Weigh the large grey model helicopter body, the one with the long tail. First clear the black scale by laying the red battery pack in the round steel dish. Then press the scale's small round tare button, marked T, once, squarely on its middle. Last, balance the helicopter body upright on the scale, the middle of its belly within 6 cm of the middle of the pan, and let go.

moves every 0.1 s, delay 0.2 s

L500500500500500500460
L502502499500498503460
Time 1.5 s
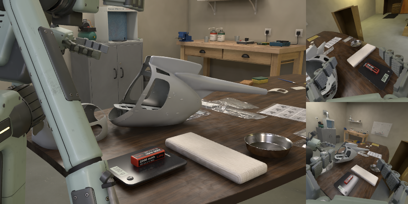C515 R481492404533507594594506466116e491560311 L466524482595531498497502400116e380577519

L505505496499496507460
L508507493498494511500
L510509493498493514463
L511511492497492515500
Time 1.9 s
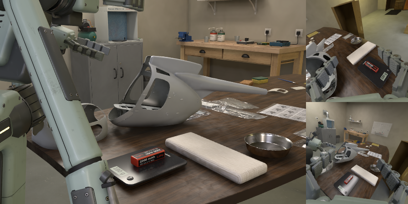C515 R481492404533507594594506466116e491560311 L468525480591541502502501400101e381567521

L512512491497491514500
L512513491497491514500
L512515491497490514500
L513517491496490514500
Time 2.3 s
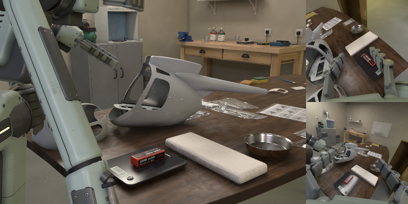C515 R481492404533507594594506466116e491560311 L473531477579560512516499401075e388546525

L513518490495490514500
L514520489495490513500
L515522488496490513500
L515524488495489512500
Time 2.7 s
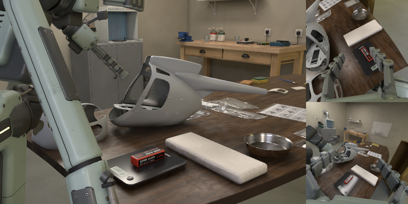C515 R481492404533507594594506466116e491559311 L478539472562576519533497405075e392525522

L515526488494488511500
L516529488494488511500e521460481
L516531487494489511500e527463481
L516536489494490510500e532472485
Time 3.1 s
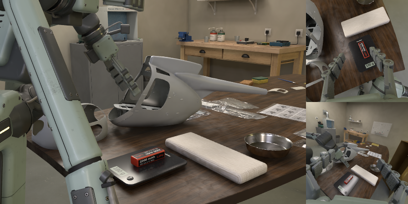C515 R481492404533507594594506466116e491559311 L485550467543588523550498413075e400505514

L516543492495490509500e535480489
L513544496496493507500e532490495
L509540500497497503500e523498500
L505533502498499501500e515502502
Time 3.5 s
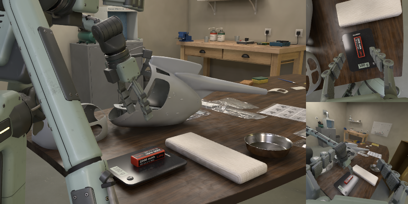C515 R481492404533507594594506466116e491559311 L492568463526594522562501422075e416495508

L503526502
L502517502
hold
hold
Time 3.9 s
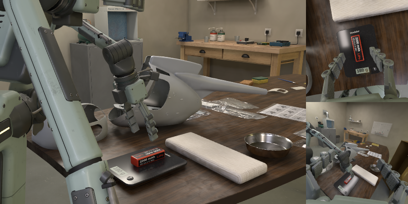C515 R481492404533507594594506466116e491560311 L494579464525595520563500422075e421495509

L500500500
L500501500500500500493
L501508501
L503519503
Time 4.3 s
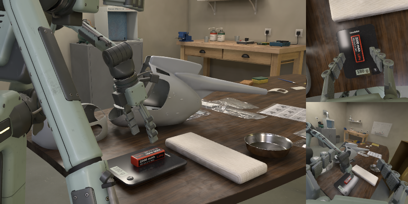C515 R481492404533507594594506466116e491560311 L494580464525595520563500422075e421495509

L505527504
L505529503
L504525502
L503521502
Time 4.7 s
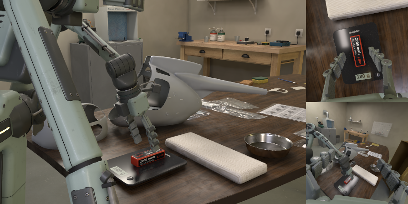C515 R481492404533507594594506466116e491560311 L496590465525595520563500422068e428497509

L502514502501500499500
hold
hold
hold
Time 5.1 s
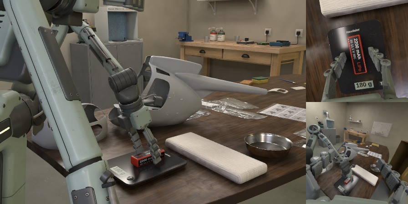C515 R481492404533507594594506466116e491559311 L497596466525594521563500422068e432498509

L500500500499500500460
L500500500499500500460
L500500500500500500460
L500500500501500500460
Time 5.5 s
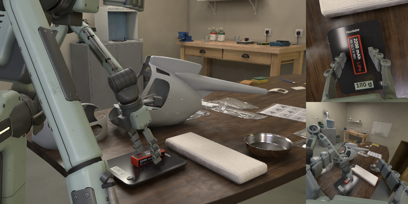C515 R481492404533507594594506466116e491560311 L497596466526594520563500422066e432498510

L500500500500500500460
L500500500500500500460
L500500500500500500465
hold
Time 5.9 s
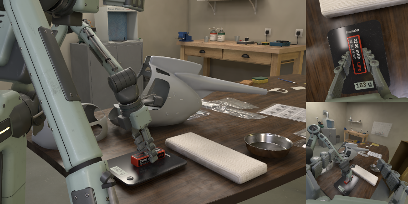C515 R481492404533507594594506466116e491560311 L497596466526594521563500422034e432498510

hold
L500490500500501500500e492496499
L501474500500502500500
L512463503500503500500
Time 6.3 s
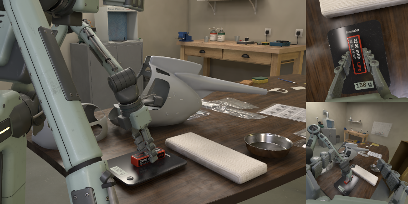C515 R481492404533507594594506466116e491560311 L497595466526594521562500422034e431497509

L527462506500504500500
L540473510500505500500
L548487512500506500500
L552495513500506499500e530501494
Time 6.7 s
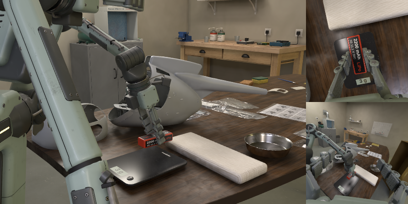C515 R481492404533507594594506466116e491560311 L507580468526595519558500418034e429497509

L554497513501506499500e531500491
L554497513501506499500e532503492
L554498513500506498500e532505492
L554497513500506498500e532506491
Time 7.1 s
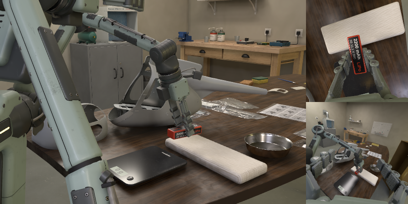C515 R481492404533507594594506466116e491559311 L530578474527595517550501413034e443498506

L554497513500506499500e533508489
L554497513500506499500e534509487
L554497513501506498500
L554497513501507498500e536519488
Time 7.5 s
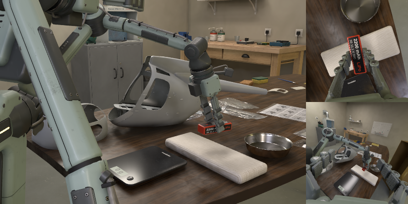C515 R481492404533507594594506466116e491559311 L554577480528595513542500409034e459501501

L554497513500506498500e537524488
L554499513500506498500
L553499513501506498500
L546507511501505499500
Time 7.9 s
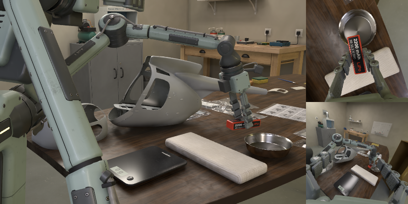C515 R481492404533507594594506466116e491559311 L578576486530595510533500406034e476511494

L536519509501505499500
L523525506501504498500
L511525502
L503517500
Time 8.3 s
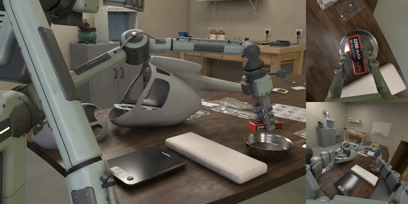C515 R481492404533507594594506466116e491559311 L593583490531595508526500403034e489522485

L500507500
hold
hold
L500501500
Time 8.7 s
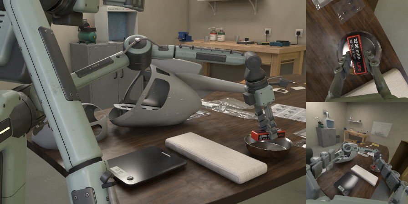C515 R481492404533507594594506466116e491560311 L594588490532594509526500403034e490524486

L500510499500501501500
L500519498
L500521498
L500517498
L500509499
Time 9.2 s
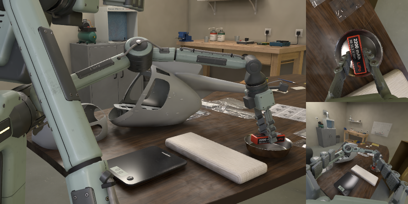C515 R481492404533507594594506466116e491560311 L594594489531595508525500403034e491527486

hold
hold
L499500500500500500518
hold
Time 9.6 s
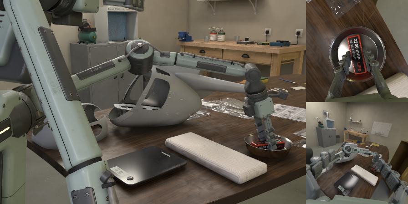C515 R481492404533507594594506466116e491560311 L594597489531595508525500403034e491528486

hold
hold
hold
hold
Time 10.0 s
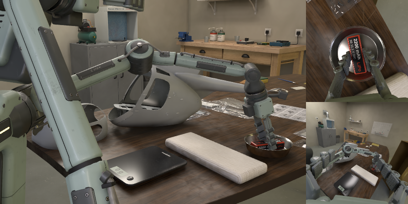C515 R481492404533507594594506466116e491560311 L594597489531595508525500403043e491527486

hold
hold
L499484500
L497467499
L489457495
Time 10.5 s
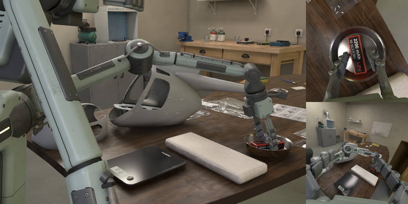C515 R481492404533507594594506466116e491560311 L594597489531595508525500403052e490526486

L479458490499499502500e482470505
L467469486499497503500e475468511
L457482481499495503500
L452492479499495504500e469482522
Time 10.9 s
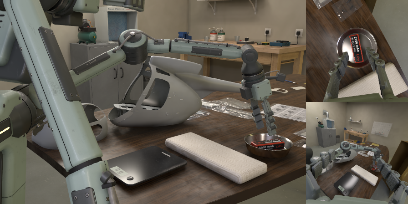C515 R481492404533507594594506467116e491560311 L587579486530595508526500404052e482514489

L450495478499495504500e471490523
L450497477498495504500
L451497477498495504500
L451498478498495505500
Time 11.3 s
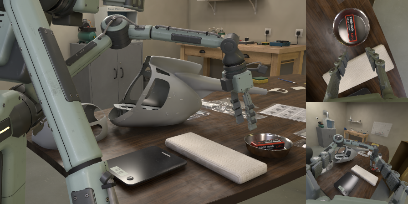C515 R481492404533507594594506467116e491560311 L566575476526596509533500406052e468508499

L450500478498495505500
L450501478498495505500
L451501477498495505500
L450502477498495505500
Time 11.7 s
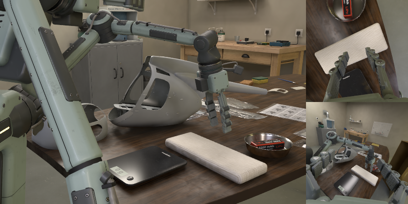C515 R481492404533507594594506467116e491560311 L544574467520598508540499409052e458505505

L450503478498495504500
L450505478498495505500
L451506477498495505500
L451507477498495505500
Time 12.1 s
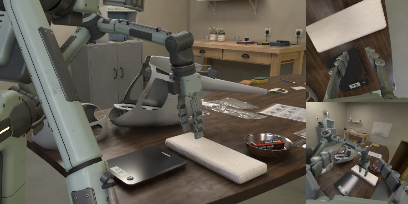C515 R481492404533507594594506467116e491560311 L523575457515599507547499412052e449504508

L451507478497495505500
L451507478497495505500
L453509478498495505500e491494499
L461515482497496505500e495496498
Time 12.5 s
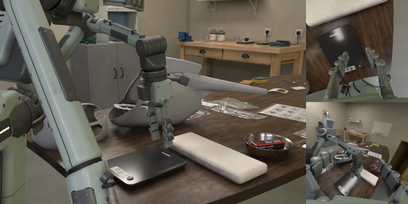C515 R481492404533507594594506467116e491560311 L501577447509599505554500416052e444503510

L470522486497497505500e501501501
L483525492497498505500e508505501
L493522497497499504500e509507502
L498513499498500503500
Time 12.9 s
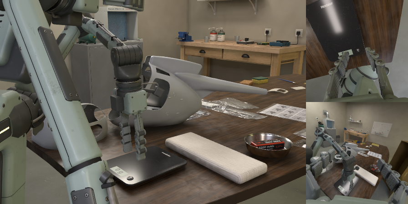C515 R481492404533507594594506467116e491560311 L486585440503600503558500419052e444502510

hold
hold
L500500500
L500501500500500500460
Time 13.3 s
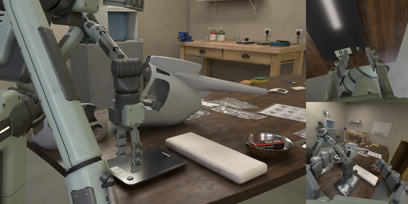C515 R481492404533507594594506466116e491560311 L485590439499600500558501419052e445503510

L500503500500500500460
L501504500500500500460
L501505499500500500460
L501506499500500500461
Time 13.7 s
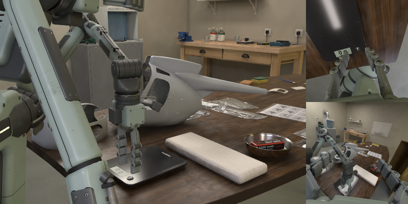C515 R481492404533507594594506466116e491560311 L485591439499600500558501419039e446503510

L500506500
L500505500
L501505499
L501505499
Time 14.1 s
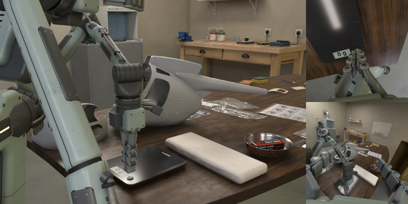C515 R481492404533507594594506466116e491560311 L485593439499600500558501419000e447504510

L500506500
L500506500
L500506500
L500505500
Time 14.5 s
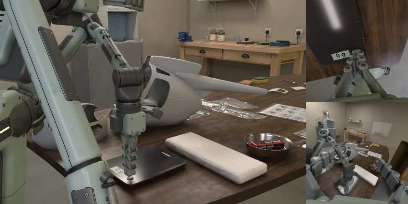C515 R481492404533507594594506466116e491560311 L485596439499600500558501419000e449504509

L500504500
L500504500
L500504500
L500503500
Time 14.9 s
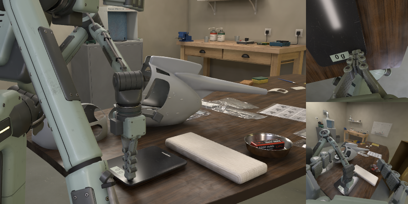C515 R481492404533507594594506466116e491560311 L486598439499600500558501419000e450504509

L500504500
L500505500
L500500500
hold
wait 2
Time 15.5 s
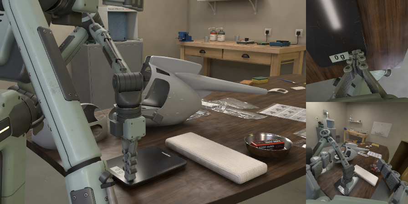C515 R481493404533507594594506466116e491560311 L486598439499600500558501419000e450504509

hold
hold
L500480500
L500463500
L499472500
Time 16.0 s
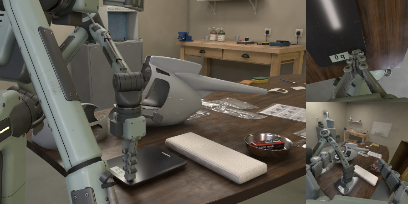C515 R481492404533507594594506466116e491560311 L486595439499600500558501419000e448504509

L500491500
hold
hold
L503489512502500496540
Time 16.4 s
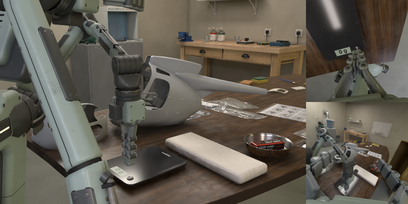C515 R481492404533507594594506466116e491560311 L485588439499600500558501419000e445503510

L506479525505500492540
L507472535508500489540
L508468539509500488540
L509466541509500487540
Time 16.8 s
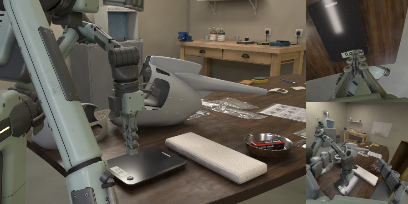C515 R481492404533507594594506467116e491560311 L487580448510599507558500419002e436507515

L509466542510500487540
L509466542511500487540
L509466543510500488540
L509467544510500489540e481521509
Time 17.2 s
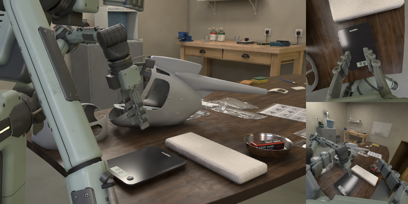C515 R481492404533507594594506467116e491560311 L491565466529594519558499418054e425519524

L510469544509499489540e472508503
L509469544509499489534e463499499
L509470546508499490500e460494495
L509471547507499491500e467500496
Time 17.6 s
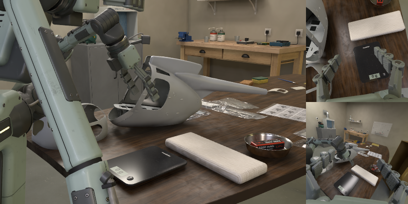C515 R481492404533507594594506467116e491560311 L495551485544585530558499418110e414526527

L509473548507499492500e477508499
L510476549506498494500e483506499
L510477549505498495500e487504499
L510479550504498496500
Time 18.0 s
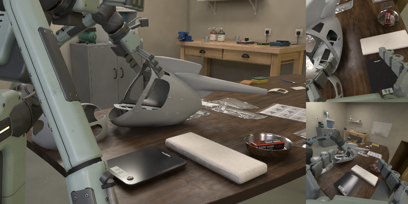C515 R481492404533507594594506467116e491560311 L500540506553576537559499419116e403528526

L510482551503497497500
L510483551502497498500
L510484551502498498500
L511487552
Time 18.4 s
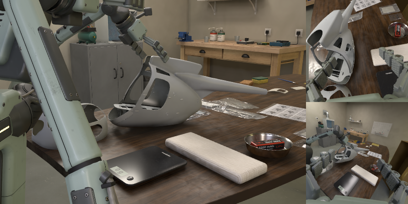C515 R481492404533507594594506466116e491560311 L504531528554573541561500421116e401529526

L511490553
L511494552502501498500
L510498551502502498500
L509502546501504499500
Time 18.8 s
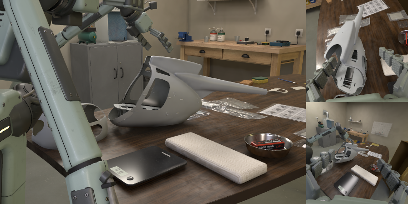C515 R481492404533507594594506466116e491560311 L509527550556572542560499420116e404530527

L508504540501504500500
L507505532501504499500
L505505525501503499500
L503503514
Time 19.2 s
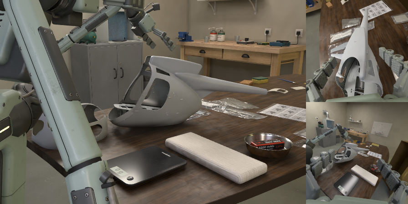C515 R481492404533507594594506466116e491560311 L512529568559571538555499417116e408534528

L501500505501500500500
hold
hold
L506508503
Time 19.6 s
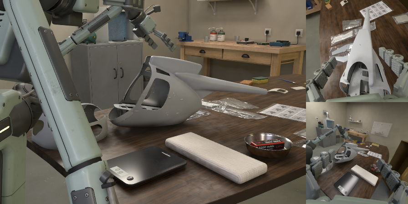C515 R481492404533507594594506466116e491560311 L513529571560571538554500416116e409534529

L510516505
L508523504
L502525501
L499522500
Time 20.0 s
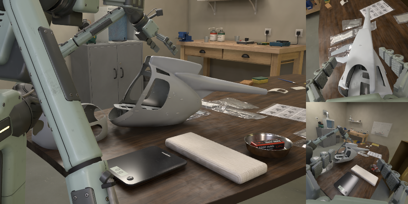C515 R481492404533507594594506466116e491560311 L516536573559571538554500416116e409536529

L499518500
L500510500
L500503500
hold
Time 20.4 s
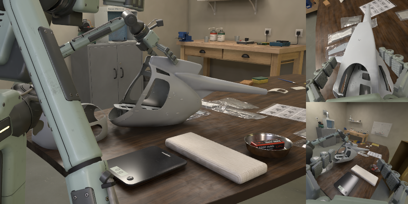C515 R481492404533507594594506467116e491560311 L516543573560571538554500416116e405536528

hold
L500500500500500500460
L500500500500500500460
L500500500500500500460
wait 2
L500500500500500500460
L500500500500500500460
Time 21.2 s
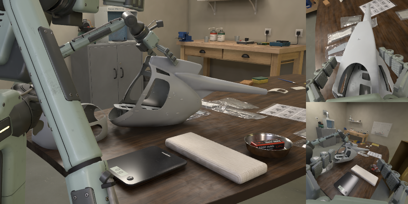C515 R481492404533507594594506466116e491560311 L516543573560571538554500416110e405536528

L500501500500500500490
L500502501500500501460
L500502501501500501490
L500501500501499500490
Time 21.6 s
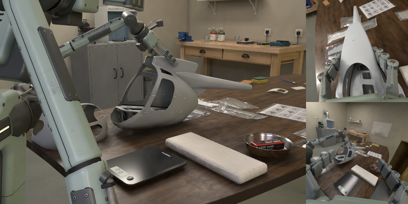C515 R481492404533507594594506466116e491560311 L516543573560570538554499416083e405536528

L500499500500499500460
L500499500500500500460
L500499500500500500490
L499499500500500500490
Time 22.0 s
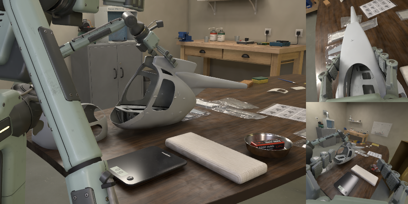C515 R481492404533507594594506466116e491560311 L516543573559571538555500416083e405536528

L500499500500500500490
hold
hold
hold
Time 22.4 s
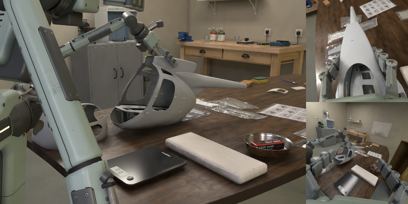C515 R481492404533507594594506466116e491560311 L516543573559571538554500416082e405536528

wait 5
L496484494501501500500
L491468488
L488457484500501500500
L488453481500502499500
L489455474500504499500
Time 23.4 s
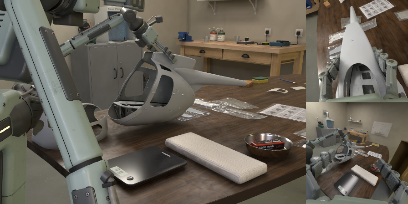C515 R481492404533507594594506466116e491559311 L513534569559571538554501416082e407534528

L490461466500505499500
L493474456500507498500
L495486450501509498500e491498498
L497493447500511499500e493500499
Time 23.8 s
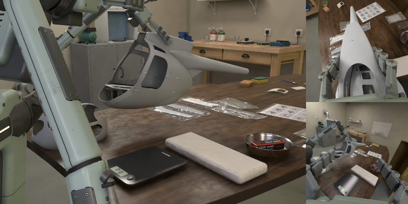C515 R481492404533507594594506466116e491559311 L508517557561571534548500413082e408530527

L497496445500512500500e496499499
L498497445500511500500
L498497445499511500500
L498497445499511500500
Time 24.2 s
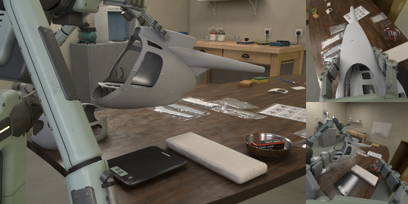C515 R481492404533507594594506466116e491560311 L507514533566571525534501406082e405529527

L498498445500511500500
L498497445500511500500
L498497445499512500500
L498497445499512500500e500486495
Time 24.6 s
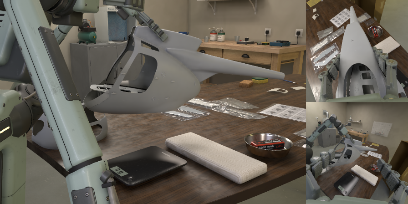C515 R481492404533507594594506466116e491559311 L506513509569571514519501402082e407526526

L498497445500511499500e498482493
L497497444500511499500e500480492
L497500446499511500500e501482493
L498514455499510500500e504495498
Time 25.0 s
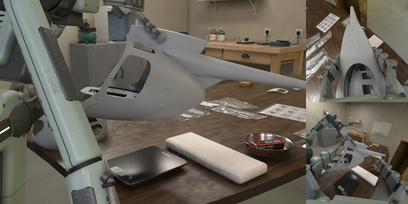C515 R481492404533507594594506466116e491559311 L505512485571571503503501400082e407519523

L499529466499508500500e507510505
L499537482499505500500e509524511
L499537494499503501500e511532514
L500532499500502501500e512531512
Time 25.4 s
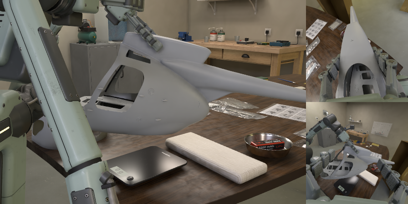C515 R481492404533507594594506466116e491560311 L505520467571570493490501400082e409522525

L500525500e511524508
L499513499e506512504
L499503500e500502501
hold
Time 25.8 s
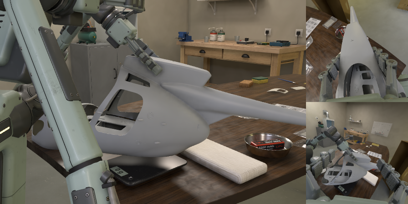C515 R481492404533507594594506466116e491559311 L505533467571570492488501401082e414533529

hold
L501506501
L501512502
L501512502
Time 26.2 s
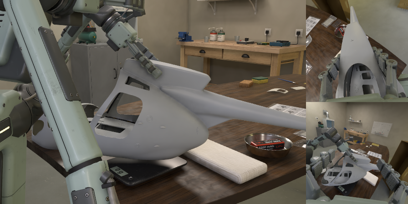C515 R481492404533507594594506466116e491560311 L504534467570571492488501401082e415534529

L500508501
hold
hold
hold
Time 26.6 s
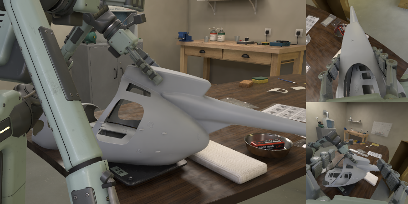C515 R481492404533507594594506466116e491560311 L505539467570571492488501401082e416539530

hold
L500500500500500500533
hold
hold
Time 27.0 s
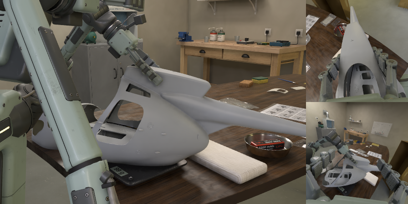C515 R481492404533507594594506466116e491560311 L505539468570571492488501401082e416539530

hold
hold
hold
hold
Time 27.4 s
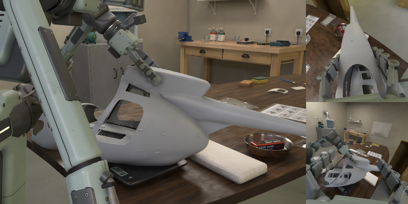C515 R481492404533507594594506466116e491560311 L505539468570571492488501401097e416539530

hold
L500498500
L497485501
L494470502
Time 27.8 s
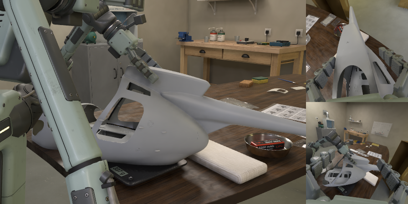C515 R481492404533507594594506466116e491560311 L505539468570571492488501401116e416538530

L487460502
L481457501
L478461502
L477468503
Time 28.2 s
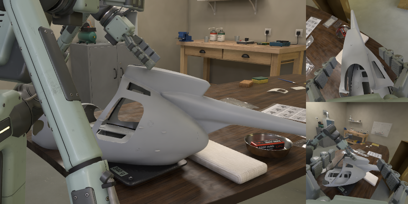C515 R481492404533507594594506466116e491560311 L501525468570571492488501401116e410527527

L480475503
L484482502
L492490501
hold
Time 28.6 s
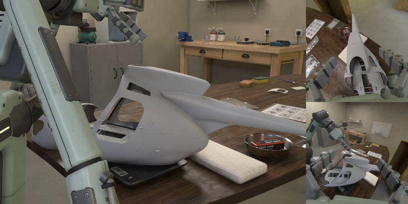C515 R481492404533507594594506467116e491560311 L491512469570571492488501401116e405522524

hold
L500501500
hold
hold
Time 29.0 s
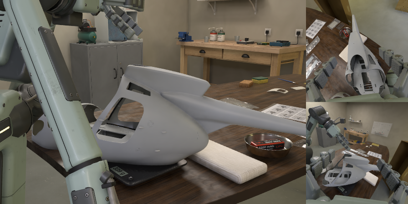C515 R481492404533507594594506466116e491560311 L490510469570571492488501401116e404522524

hold
hold
hold
hold
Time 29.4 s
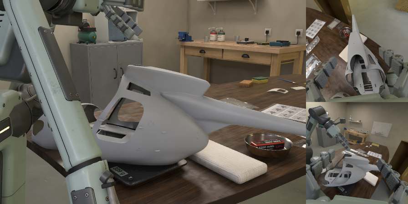C515 R481492404533507594594506466116e491560311 L490510469570571492488501401116e405522524

hold
hold
hold
hold
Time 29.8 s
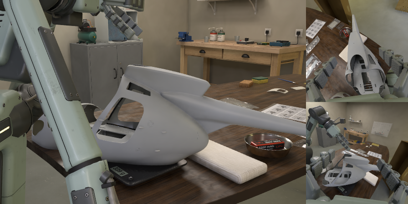C515 R481492404533507594594506466116e491560311 L490510469570571492488501401116e405522524

done
